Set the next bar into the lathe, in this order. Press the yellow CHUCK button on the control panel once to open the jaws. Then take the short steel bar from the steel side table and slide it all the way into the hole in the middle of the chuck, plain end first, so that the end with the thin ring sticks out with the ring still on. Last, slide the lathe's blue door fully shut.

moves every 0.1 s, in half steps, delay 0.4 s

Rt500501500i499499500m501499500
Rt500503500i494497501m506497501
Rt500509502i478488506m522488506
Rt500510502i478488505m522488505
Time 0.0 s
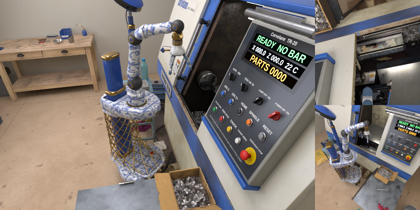C532 R522631570500600501558500582142t500418647i571541647m429541647e456592610

Rt500511502i478487503m522487503
Rt500509501i478487500m522487500
Rt500509500i479488499m521488499
Rt500509500i482490499m518490499
Rt500510499i484491498m516491498
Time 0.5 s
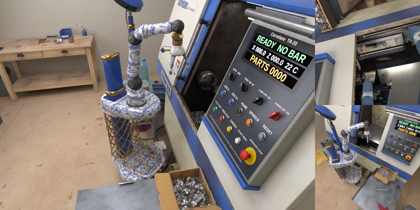C532 R522631570500600501557500582117t500426648i554532651m446532651e456592610

Rt500512498i485491498m515491498
Rt500510498i485491497m515491497
Ri486492496m514492496
hold
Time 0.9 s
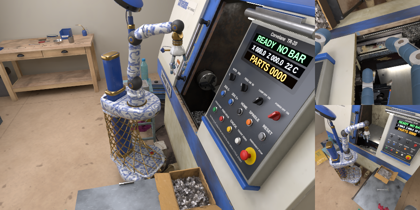C532 R522631570500600501557500582071t500438649i529517651m471517651e456592610

Ri495497498m505497498
R501500496
R506502482496504499500
R515508461488510496500
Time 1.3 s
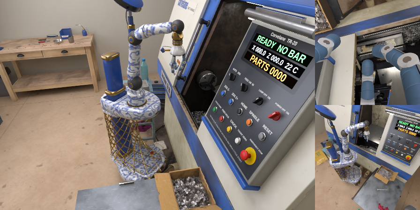C532 R522631570500600501557500582035t500451647i512507648m488507648e456592610

R525512433480514490500
R530512404473518486500
R535512375464522484500
R537508349456526481500
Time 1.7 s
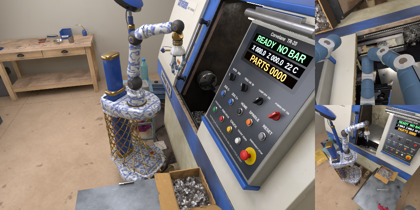C532 R523631568500600499559501581028t500451647i507504647m493504647e457592609

R536502328450524479500
R533492309445522477500
R529482299437520476500e526516454
R525472296431514474500e521518448
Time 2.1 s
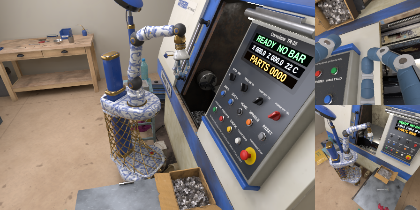C532 R529634549507598481569509572028t500451647i507504647m493504647e461593606

R522462301431504474500e519520446
R522458316433494475500e519524446
R523460335435486477500e517528442
R527466359439476480500e511530440
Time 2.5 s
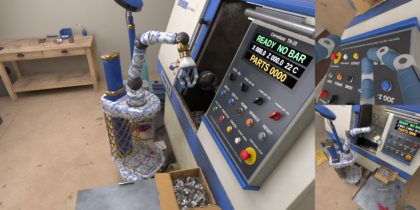C532 R537632509514582444582522553028t500451647i507504647m493504647e468596597

R530480384447466484500e508534438
R534500412456458488500
R534522438466452491500e503540438
R529542459475448496500e501542440
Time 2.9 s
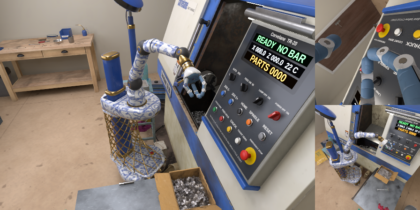C532 R542624468527545415585530543028t500451647i507504647m493504647e473602583

R522562482486446499500e497542442
R516574500494448501500e491542447
R504582514502450504500
R496584522506454505500
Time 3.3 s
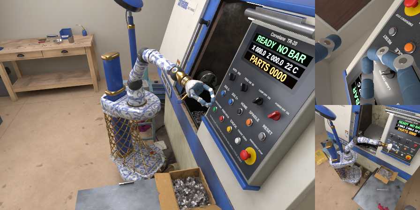C532 R550622449554514417575538555028t500451647i507504647m493504647e473610570

R489580527511458506500
R485574529512464507500
R482562526511472506500
R486544522509480505500
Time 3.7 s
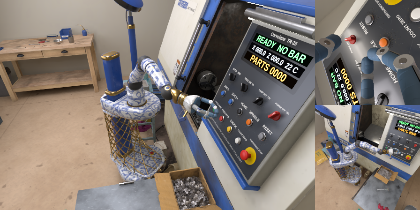C532 R555637448580511441550541576028t500451647i507504647m493504647e472618559

R489528514506486505500
R494512508
R498504503
hold
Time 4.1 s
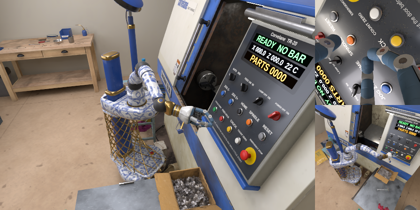C532 R552653454592518464527537589028t500451647i507504647m493504647e469624552

hold
R520506498
R540512498
R555518498
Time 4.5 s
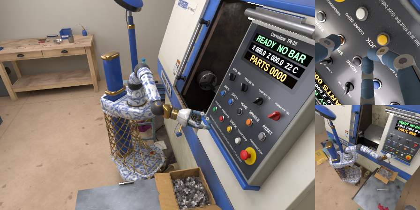C532 R551657457593521471521535591028t500451647i507504647m493504647e468626551

R558518497
R552516498
R541514499
R532510502
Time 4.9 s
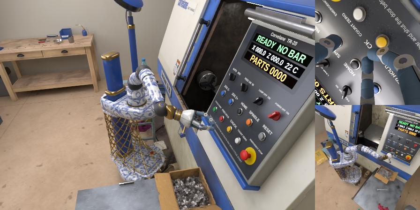C532 R556659456593521471521535592028t500451647i507504647m493504647e471628550

R529510505
R529510505
R529510505
R528510504
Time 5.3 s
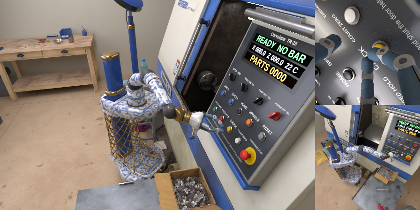C532 R567662456593521471521535592028t500451647i507504647m493504647e476634548

R525508504
R515506504
R506502502
R487494497i500503502m500503502
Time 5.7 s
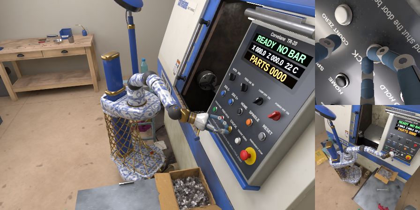C532 R573664457593521471521535591028t500451647i507504647m493504647e480637548

R464486494i500505503m500505503
R438480495i500505502m501505502
R424476496i499500500m501500500
R432480502i499498498m501498498
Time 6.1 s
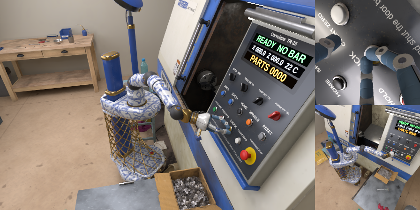C532 R574665457593521471521535591026t500451647i507502646m493502646e481638548

R451488504i499497498m500497498
R475494503
R492498501
hold
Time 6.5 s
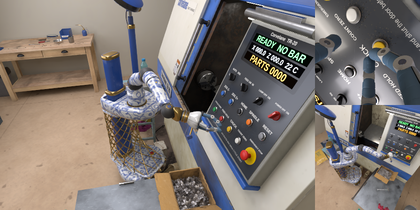C532 R560660457593521470521535591029t500452647i507506648m493506648e473630550

R500500500
Rm501500500
R495508493504502498500
R483526476513512493500
R466554453527526488500e483520479
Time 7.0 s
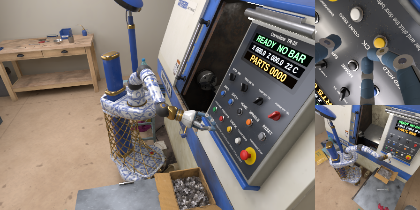C532 R557659457593521471521535591028t500452647i507504647m492504647e472628550

R442586431542538482500
R413624414557552476500
R382668407573568471500
R349714417588582465500e455562457
R314754443599596461500e442570457
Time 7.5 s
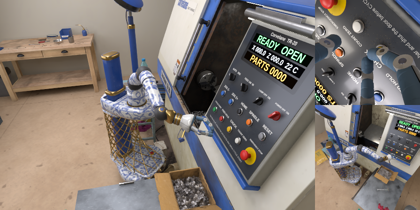C532 R553665452591520464531524592028t500452647i507504647m492504647e470630548

R282780479607608457500e440574463
R262776519610622454500e442572470
R242746549604638452500e446564478
R234700573591652452500
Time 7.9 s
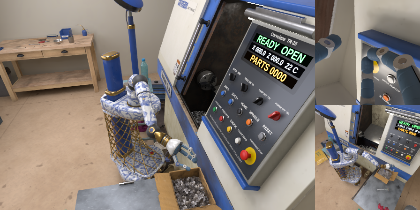C532 R528700433572529437569470566028t500452647i507504647m492504647e463642540

R239656595580664453500
R262622618569672455500
R301596636557676456500
R348574648551676458500
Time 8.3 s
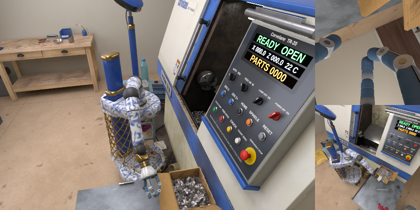C532 R477758434526567431561432458028t500452647i507504647m492504647e449657533

R393556645545672462500
R434538629541664464500e469538501
R468522605540654465500
R492508578537642466500e469536504
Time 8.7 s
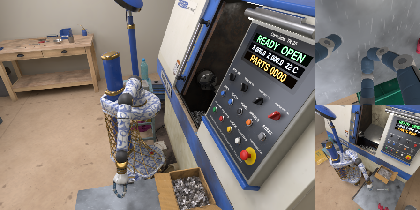C532 R423789463488596474436473428028t500452647i507504647m492504647e439668531

R505496555533628468500
R514488531529610469500
R515482517528594471500
R515480504525576471500
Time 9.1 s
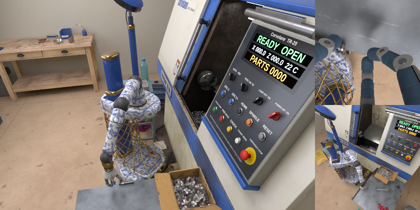C532 R411796488504600508402502519028t500452647i507504647m492504647e433673532

R512480497520560475500e511536499
R509482495515546481500e527528495
R507484491508530486500e507514501
R500492497505516491500
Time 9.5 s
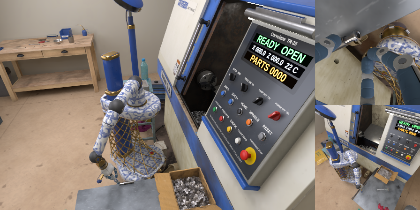C532 R414794496536592513451507587028t500452647i507504647m492504647e425678534

R500498500
hold
hold
R502502501
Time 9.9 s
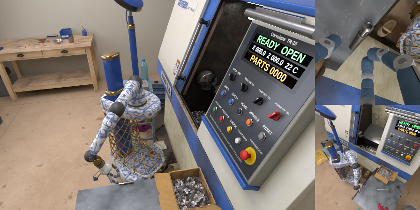C532 R417790495554584507486500599028t500452647i507504647m492504647e425683534

R509512505
R517524508500498500500
R523534510500496500500
R526538513499496502500
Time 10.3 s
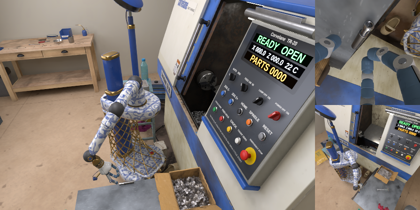C532 R417790495554584507487500599028t500452647i507504647m492504647e425683534

R523534513499496502500
R518524509
R509512505
R503504502
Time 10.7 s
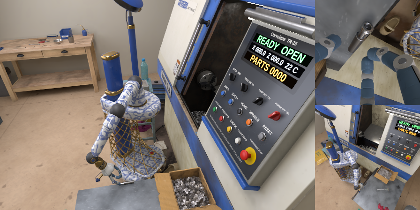C532 R421796497554584508485500599028t500452647i507504647m492504647e426685534

R500500500
hold
R500502500
R510512497
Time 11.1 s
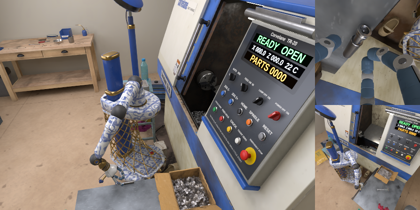C532 R424800498554584508484500599028t500452647i507504647m492504647e428688534

R519520495
R519518489
R512512481
R507506475
R504502472
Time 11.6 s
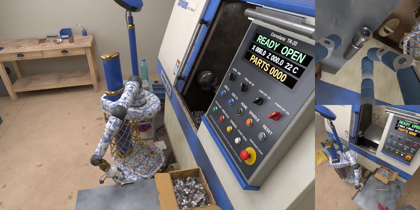C532 R425802498554584509484500599028t500452647i507504647m492504647e428689534

R504502472
R504502472
R504504478
R502506484
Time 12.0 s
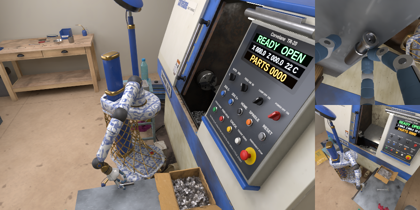C532 R428804494553584509484500599028t500452647i507504647m492504647e429694535

R502504491
hold
hold
hold
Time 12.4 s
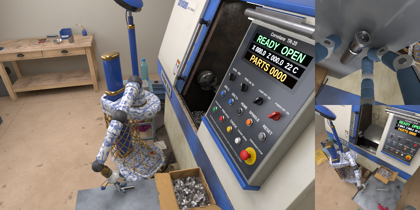C532 R429805489553584509484500599028t500452647i507504647m492504647e427699536

hold
Rt500511500
Rt500518502
Rt500521500i501500500
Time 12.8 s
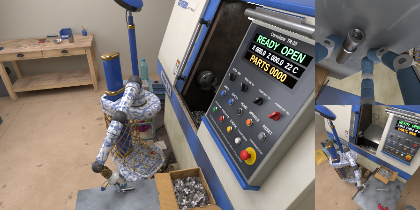C532 R429805488553584509484500599027t500451647i507504647m492504647e427701537

Rt500525495
Rt500527492
Rt500526491
Rt500525491i500495500m501496498
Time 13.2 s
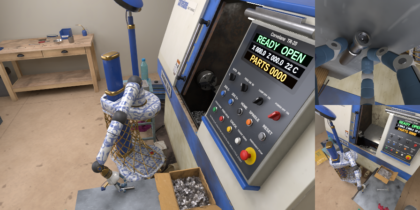C532 R429805488553584509484500599019t500464648i507504647m492504647e427701537

Rt500525489i501487499m503489496
Rt500526487i500481497m505483493
Rt500526486i498480496m507478490
Ri496479494m511476488
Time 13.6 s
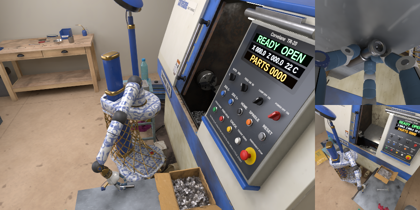C532 R429805488553584509484500599014t500481647i507511647m492510648e427701537

R500504500
hold
hold
R503500500499500507500
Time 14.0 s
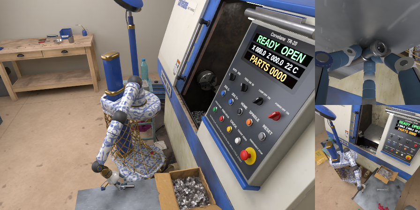C532 R429805488553584509484500599013t500482648i506511648m490509648e427701537

R504494498499498512500
R505492491493492515500
R505490484489486514500
R504490478484482510500
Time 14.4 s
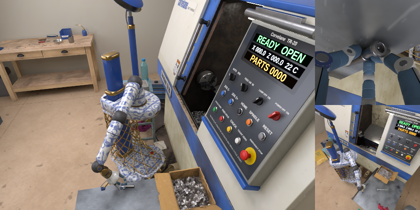C532 R429805488552585509484500599013t500482648i506510648m490508648e428700536

R504492475482480506500
R504494475481480505500
R504494475481480505500
R503494480480480502500
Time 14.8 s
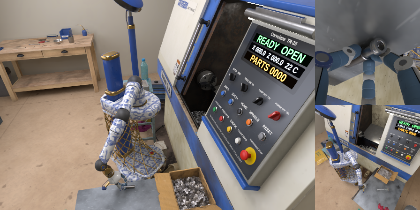C532 R429804485543590506475506597012t500481648i507509649m491508648e433694534

R502496484479480501500
R503496487474478500500
R503494490472476501500
R502492491468474498500e495478496
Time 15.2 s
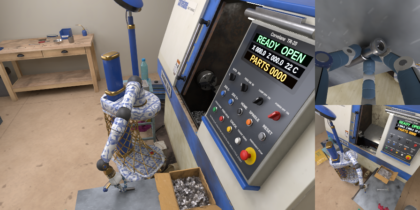C532 R430803480540592501462516591012t500481648i507509649m491508648e435692533

R502494491468474495500e489484501
R502494491468472495500e476492501
R503494492469472494500e465494506
R503494492468472492500
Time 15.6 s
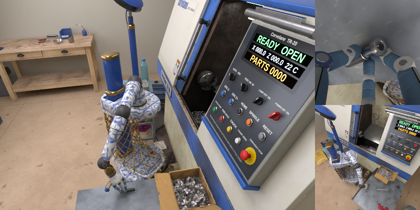C532 R431802477541591490447533579012t500481648i507509649m491508648e434688532

R503494492469472491500
R503496492470470489500
R503496492470470489500
R503496492471472488500
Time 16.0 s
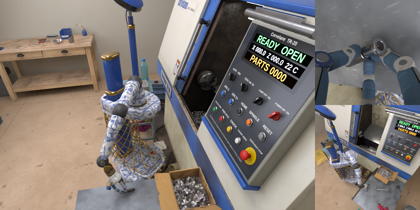C532 R432801475549584477434553553012t500481648i507509649m491508648e428685533

R503496492473472489500
R503496492476474489500
R504494495480478490500
R506488499483478489500
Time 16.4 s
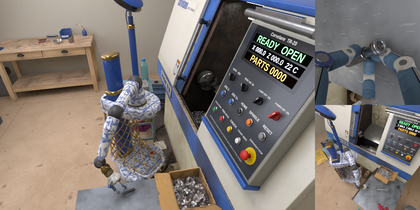C532 R433800473561574471430567525012t500481648i507509649m491508648e421691536

R509480505486478489500i499493497m503494498
R516468512490478487500i500489495m505491496
R521454519493476487500i501484494m506486494
R526442525494472485500i497479492m507477491
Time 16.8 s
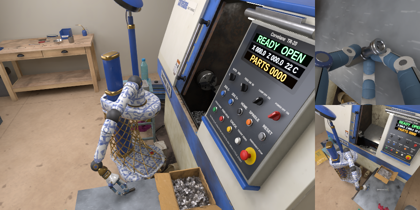C532 R434799472570566472432574504012t500481648i507509649m491508648e418699539

R529434531495468483500i494479492m510476489
R531432532495468483500m511476488
R532436530498470483500
R529446528500474484500
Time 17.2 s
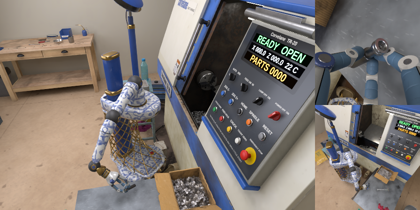C532 R438791475580557481440579487014t500486646i511512648m493513648e416701541

R523454523498478486500
R518464519499482489500
R513472513501486493500
R508484506
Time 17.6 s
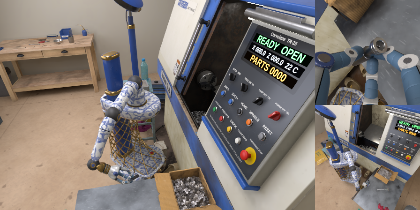C532 R445776482589546499456585472013t500485647i512511649m495512647e417694538

R503494502
hold
hold
R516488512500496497500
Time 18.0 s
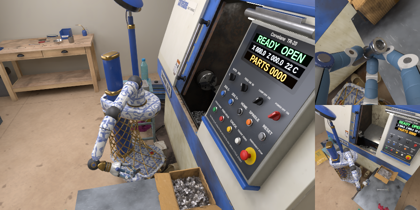C532 R448770485591541508463587467013t500485647i512510649m495512647e417693538

R533474526502490494500
R552460538503486492500e533444480
R564452548505482491500e542432482
R577442561506480489500
R588434569509476489500
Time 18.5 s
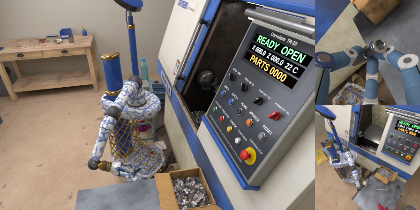C532 R451768487591540509465587466013t500485647i512510649m495512647e419688536

R596428575509474489500
R599430581510474487500
R600432583510474487500
R600436586510476490500
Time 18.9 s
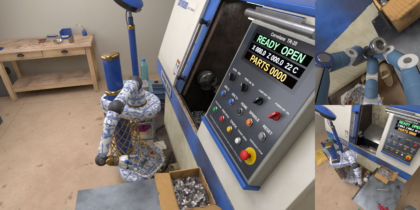C532 R463760497592534520474590466013t500485647i512510649m495512647e426676533

R600440589510478490500
R601442592510478490500
R600448593512480491500e563454514
R600452596512482491500
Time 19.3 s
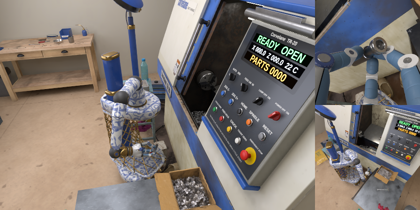C532 R483745514589525538487594468013t500485647i512510649m495512647e437660533

R599456601511484493500
R598462602512484494500
R598466605511486496500
R597470607511488496500
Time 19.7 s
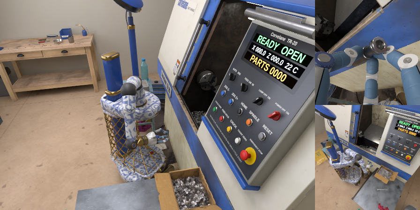C532 R504733534584517552497596474013t500485647i512510649m495512647e450648536

R594474610508490496500
R594478610508490496500
R595482613508492499500
R593486614508494499500
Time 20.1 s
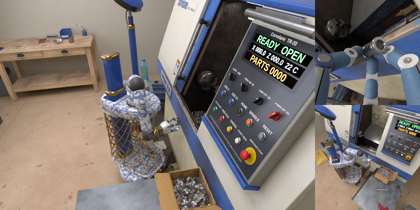C532 R525724556578509562503598481013t500485647i512510649m495512647e462641540

R592492616508496499500
R589496616507498501500
R589500616504498501500e575522531
R588502618504500501500e578528536
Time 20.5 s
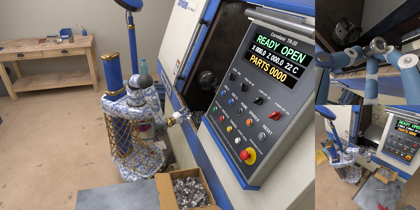C532 R545719580573504568506599488013t500485647i512510649m495512647e474640544

R590504619504500501500
R588504618504500501500
R588504618504500501500
R588506618504502501500
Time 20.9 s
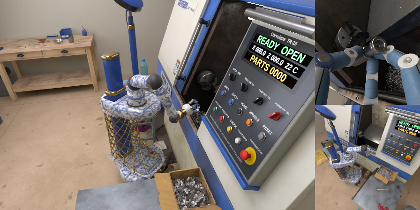C532 R564718604571500570507599493013t500485647i513510649m495512647e489644549

R583504614504502501500
R580504606504502501500
R568502592
R556502574502502501500
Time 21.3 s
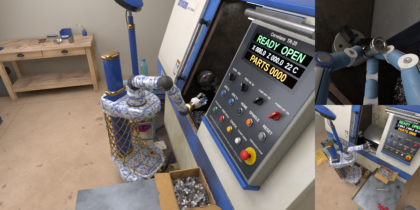C532 R583720630571498571507600496013t500485647i513510649m495512647e505651559

R542502556
R532502540
R520500520
hold
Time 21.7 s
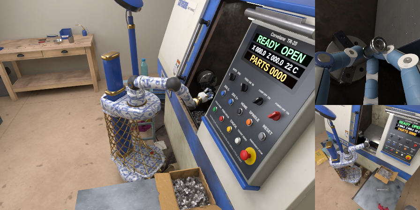C532 R600721652571497570506600499013t500485647i513510649m495512647e518660571

hold
hold
R503506515504498495500
R507512531507494491500
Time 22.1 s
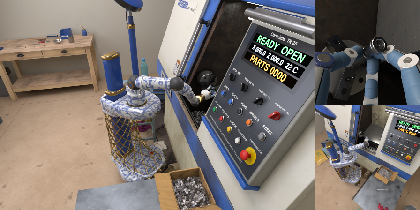C532 R607721661571497570506600499013t500485647i513510649m495512647e522663578

R509514537509494489500
R506510535507496491500
R500506536505498494500
R496502538
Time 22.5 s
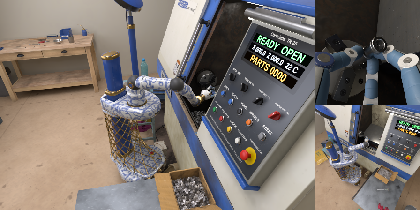C532 R607723665570493571509600501013t500485647i513510649m495512647e524667580

R493498538501500498500
R493496538
R493498538
R494498531
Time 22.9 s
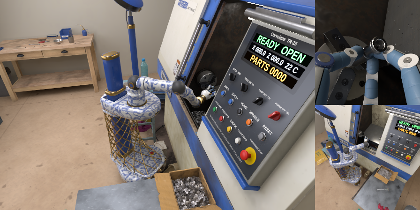C532 R608724672568487573514599505013t500485647i513510649m495512647e526673584

R495498519
hold
hold
R500498500
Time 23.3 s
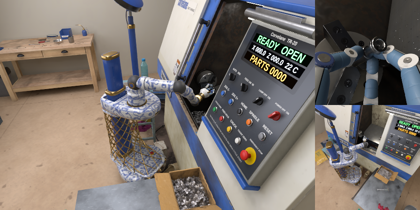C532 R606724680568487572514599505013t500485647i513510649m495512647e527675588

hold
R498498506
R495498509
R496500512
R497500510
R497498510
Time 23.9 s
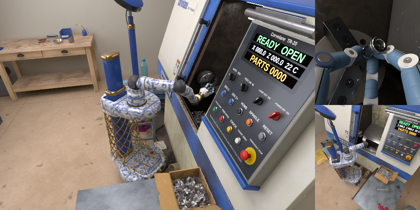C532 R606724681568487572514599505013t500485647i513510649m495512647e528675590

R497498510
R499498512
R500498510
R498498506
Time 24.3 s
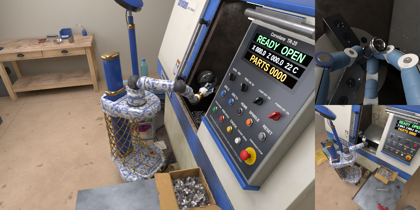C532 R605724684568487572514599505013t500485647i513510649m495512647e528675591

hold
hold
hold
Rt500490499i502496497m489488498
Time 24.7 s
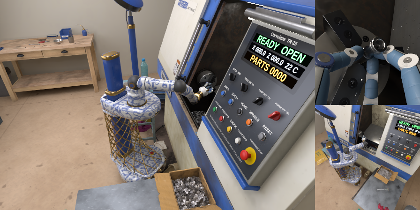C532 R605724686568487572514599505013t500485647i513510649m495512647e529676592

Rt500478503i505496498m486489499
Rt500477503i507496498m484491499
R498496503t500474502i503499498m483491500
Rt500477498i499500498m483491502
Rt500480497i493501499m484490504
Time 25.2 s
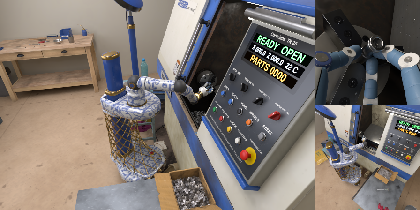C532 R605724686568487572514599505016t500479647i514508647m494510646e529676592

Rt500489498i490502501m490487503
Rt500496499i488501500m494486501
Ri490499501m496485501
R497492508i501499501m495486501
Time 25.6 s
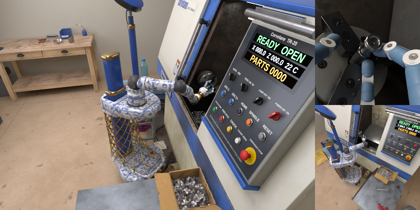C532 R606725685568487572514599505039t500448648i517507645m489506644e529676592

Ri506499500m493488501
Ri507499499m491490500
R501494508i508502500m487497501
Rm487500500
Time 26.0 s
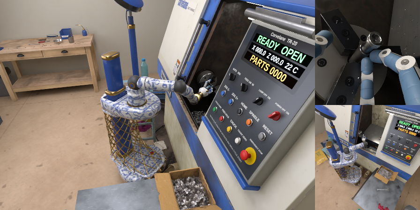C532 R605725685567487573514599504037t500441647i506509647m491504647e529676592

Rm489502499
Rm489505501
Ri502500500m485509505
R498498509500500500500i502499500m481512508
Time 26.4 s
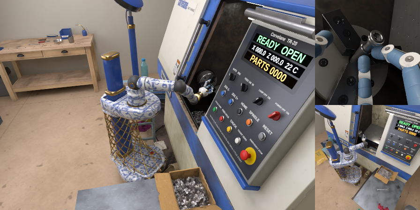C532 R605725685567487573514599505040t500441647i514508646m492499646e528676592

Ri503498499m482512508
Ri503497499m483512507
Ri503496500m483511507
Ri502495500
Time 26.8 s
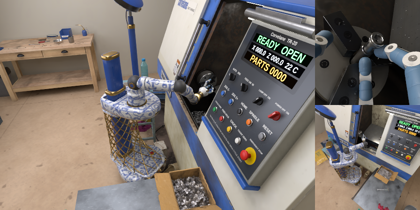C532 R605724685567487573514599505041t500441647i516511647m492501642e528675592

Ri501494501m482507506
Ri500493501m482505506
Ri500493501m482503506
R499500512500500503500i499494500m482503506
R499500512497498513500i500495499m481503506
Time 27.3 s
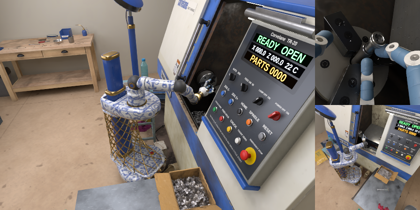C532 R605724684567487573514599505044t500441647i518510646m491505645e528675591

R500500513496496525500i500496497m480504505
R502502514495494529500i501499497m480505504
R500504513494494531500i502503497
R500510510496494525500i502507499m482504502
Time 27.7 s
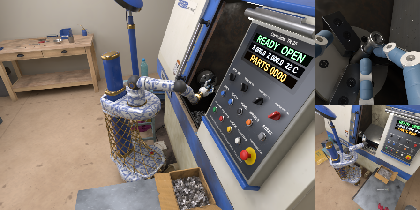C532 R605724684567489573512599504043t500441647i516508648m489503647e528673591

R497516508498496516500i501504502m483504502
R493520505m484505502
R490518503500498503500i499499502m491502502
R490516487500496500500m506499499
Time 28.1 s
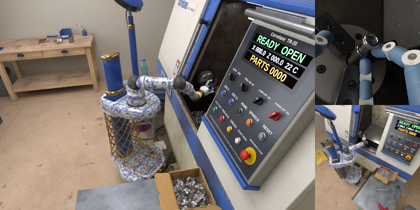C532 R606725684565503576494600501044t500441647i516506644m488504648e528667590

R494514472501496498500m512498498
R499506453500496500500m512499497
R505498438498496503500m508500498
R507494437496496505500m505500499
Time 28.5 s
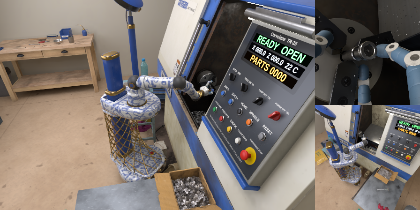C532 R605729686563509578487599499055t500441647i517510646m473508650e528668591

R507494449499496504500
R505494471
R501498488
hold
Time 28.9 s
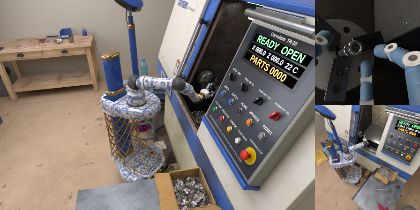C532 R605731676560509579486599499047t500441647i516510647m486507647e526667585

hold
R512482504500496500500
R523468510500494500500
R520468513
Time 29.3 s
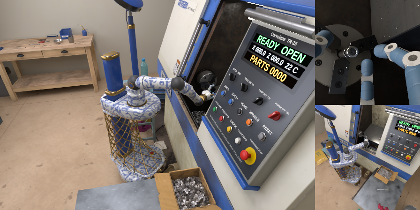C532 R605730669559511580485599498045t500441647i516510647m488506647e524665582

R512478517500498500500
R505488519
R501494524
R496496528
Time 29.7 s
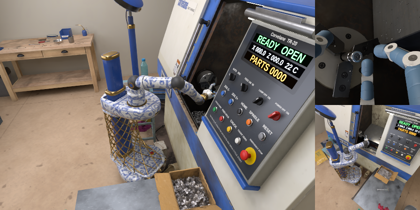C532 R608727670557511582485599498045t500441647i516510647m488506647e525663583

R496496528m498501500
R499496524m497501500
R500496520m496501501
R498498516m496501501
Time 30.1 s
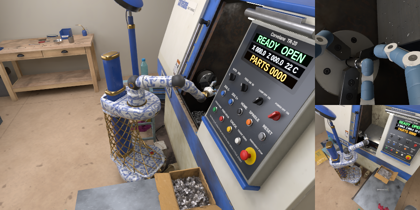C532 R609724674556511582485599497044t500441647i516510647m489506646e525662586

R497498513m497500502
hold
Rm497500502
Rm496500503
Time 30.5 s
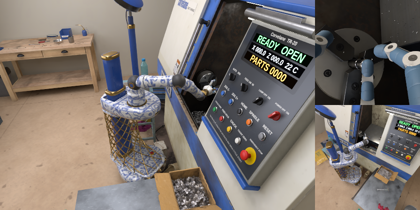C532 R609723680556511582485599497046t500441647i516510647m488507646e526662589

Rm495499503
Rm494500502
Rm492500502e504488518
Rm491501501e505478529
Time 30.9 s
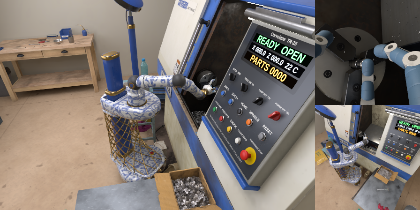C532 R609723680556511582485599497045t500441647i516510647m489507646e526662589

R498498499m491503501e503476528
R495498481500498500500m490504501e498482506
R490496461498498499500m491505502e491482485
R483492451494500498500m499502501
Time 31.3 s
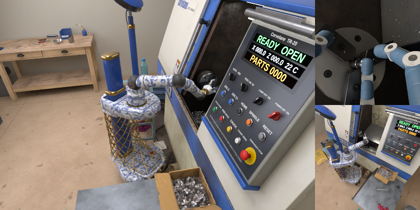C532 R609723680556511582485599497044t500441647i516510647m489505647e527661590

R477486451488500496500m506499500
R471480459483498492500m507497499
R468474467477496490500m506497499
R459468468471496488500
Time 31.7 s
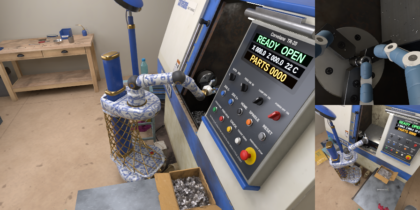C532 R608722677555511582485599497050t500441647i516510647m481509647e526657592

R450462463466494486500
R442456457461494485500
R439450455458494482500e433390524
R439446455455494483500
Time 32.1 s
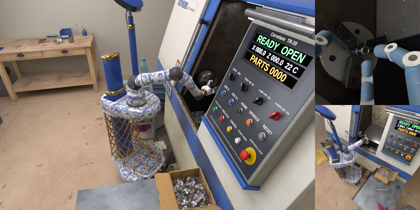C532 R602719667556518581490598485046t500441647i516510647m486507647e521646587

R438442459455494483500
R437432463455494483500
R438420472456494481500
R441406484456494481500
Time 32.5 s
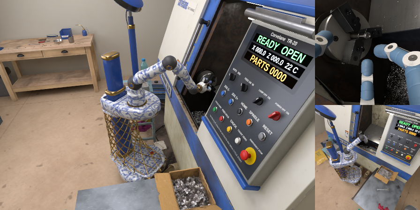C532 R590710658556533576503591459045t500441647i516510647m488507647e509625588

R444396494457494484500
R448382505460496483500
R453372514461496485500
R457366525464496484500
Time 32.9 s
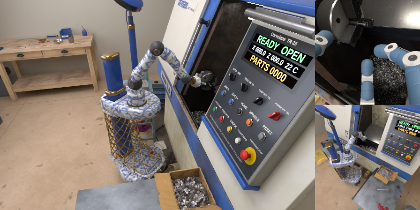C532 R577696650560548565516572432045t500441647i516510647m488507647e488604598

R462364532467496487500
R466370534471496488500
R470382535473496489500
R474400543477496490500e444518555
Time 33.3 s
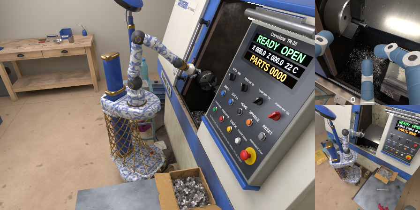C532 R566672650564558551526546415045t500441647i516510647m488507647e457592615

R481416554482498491500
R487432569485498493500
R492444578488498496500
R497460582492498497500
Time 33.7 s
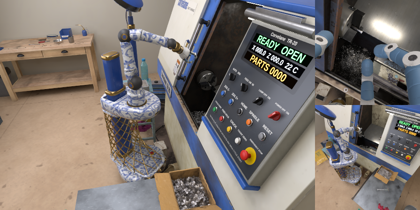C532 R558646656568562539532523408045t500441647i516510647m488507647e435593629

R499472578495498496500e511502511
R501482564e515496497
R503486545e515494491
R501492524e509496495
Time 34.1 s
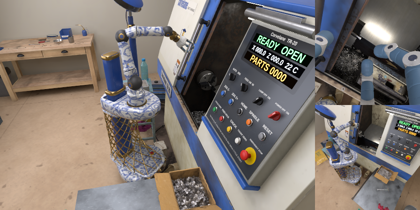C532 R555630669571563532534510406045t500441647i516510647m488507647e430597638

Re502498497
hold
hold
R512512514
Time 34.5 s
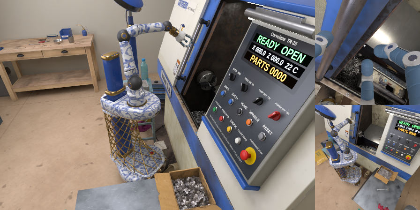C532 R555626684572562531534507406045t500441647i516510647m488507647e433596640

R525526530
R539538538e548494497
R546544536e558494497
R547540527e556498500
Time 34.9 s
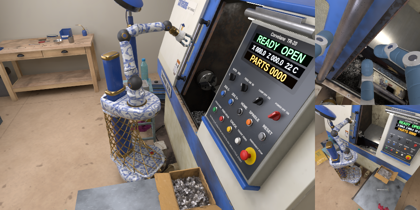C532 R555626684572562531534507406045t500441647i516510647m488507647e433596640

R541534519e546500503
R529524502e530500501
R518514486498502499500e515498497
R511506473e507496488
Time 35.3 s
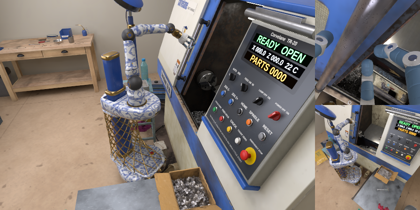C532 R562633691572563531534507406045t500441647i516510647m488507647e443595640

R508500463500502500500
R508498448500504500500
R508498428498506499500t500511501
R511496402498508499500t500525503
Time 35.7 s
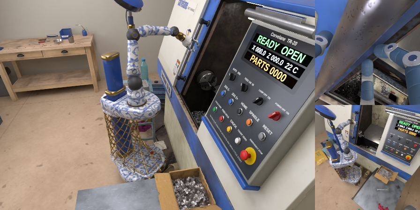C532 R569639692572563530534506406045t500441647i516510647m488507647e449595641

R514494376497508500500t500536503
R517494356497508500500t500540502
R518496344499508502500t500540501
R518496341497510500500t500540499
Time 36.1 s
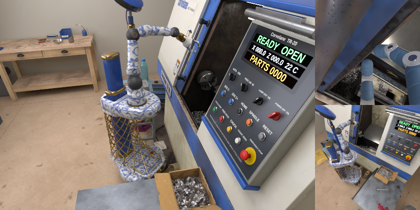C532 R570639687573562527531505405057t500422643i516510647m488507647e449595638

R518496344497510500500t500537497
R515494352497510500500t500532497
R513494350496510499500t500524500
R512494349497512498500t500512503
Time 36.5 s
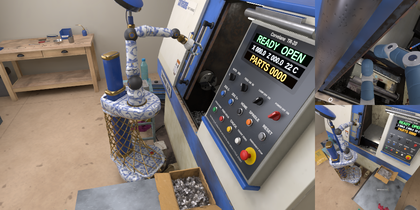C532 R573638660576563517520501402048t500436645i516510647m488507647e446593631

R510494348497514498500t500504504
R511496346496514499500t500498503
R513496345496514499500t500496501
R514496343496514499500t500503500
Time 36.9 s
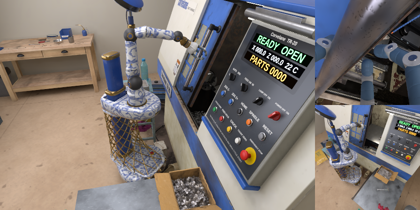C532 R576638633577563508512498401039t500450647i516510647m488507647e447592626

R514496343496514499500t500518499
R512496342496514499500t500527502
R512494339496516499500
R510494345497516498500
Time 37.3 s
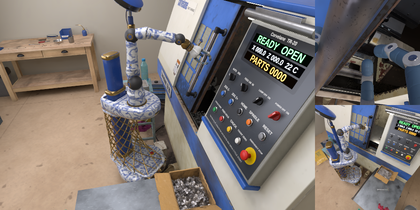C532 R578637609578562499503495400055t500427647i516510647m488507647e449592622

R507494355497514498500
R504494381497510498500t500525504
R501494404498506499500t500522502
R501496427500504500500
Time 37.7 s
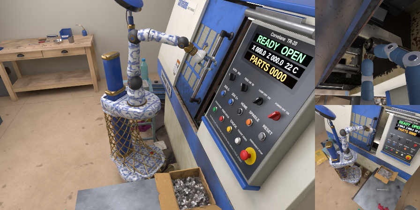C532 R582637582577562489493491401059t500419642i516510647m488507647e456592613

R499496440t500516500
R498496445
R499496443
R500496439
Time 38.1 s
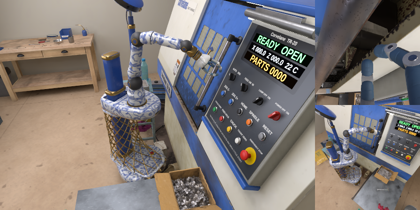C532 R584636559577561481485489402051t500431645i516510647m488507647e461593603

R499496436
R498496448
R495496461
hold
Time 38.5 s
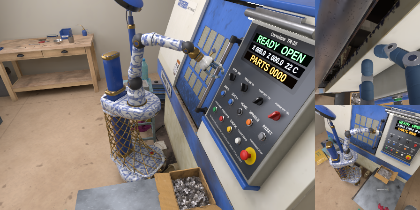C532 R586636553576562481485488402055t500426642i516510647m488507647e464595599

hold
R487494497501500498500t500536504i515508500m486508500
R481492518t500538504i523513500m473516500
R475488526t500533503i525514500m470518500
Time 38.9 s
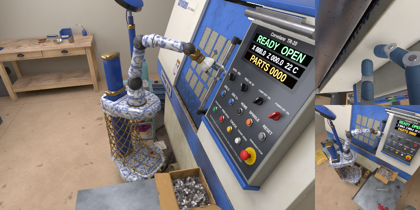C532 R587636547576561481485488402055t500426642i516510647m488507647e466596595

R467482522t500520500i522513499m474515499
R458472515t500508500i518511499m480512499
R449462510t500497501i517510500m482510499
R440454514t500484501i516509500m483510499
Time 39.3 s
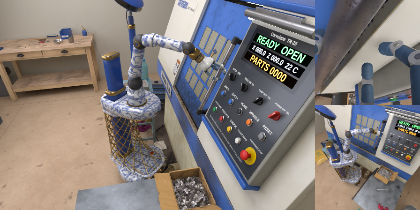C532 R586636550577561480484488402063t500440647i527516647m477513647e464595598

R434446522t500475500i516509500m484509500
R433444521t500476499i514508500m487508500
R438450517
R453462511t500489498
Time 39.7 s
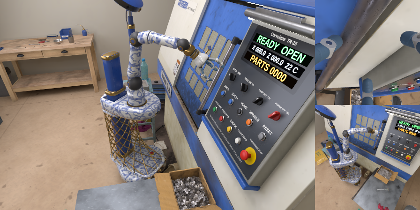C532 R577631554577561480484488402097t500452648i552530647m448530647e458593606

R464472507t500495498
R479484501t500498499
hold
hold
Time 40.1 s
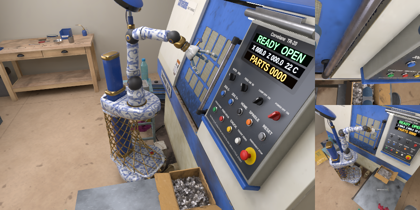C532 R564620558577560481484488402142t500423648i571541647m429541647e450592618

R502500501
hold
hold
hold
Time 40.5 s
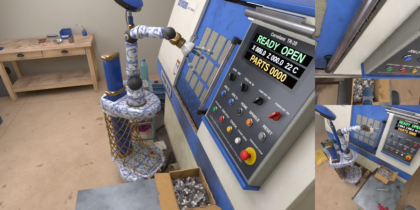C532 R559616559577561481484489402142t500418647i572541647m429541647e448592622

hold
hold
hold
hold
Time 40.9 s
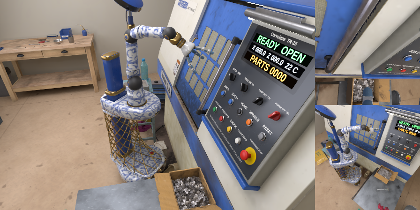C532 R559616559577561481485489402142t500418647i572541647m429541647e448592621

hold
hold
hold
hold
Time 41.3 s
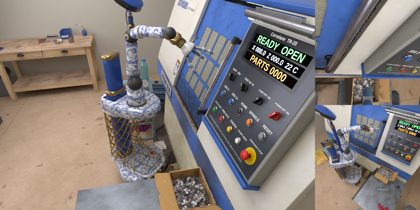C532 R559616559577561481485489402142t500418647i572541647m429541647e448592621

hold
hold
hold
hold
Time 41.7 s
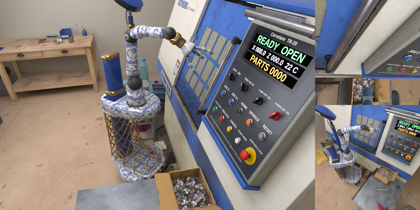C532 R559616559577561481485489402142t500418647i572541647m429541647e448592621

done
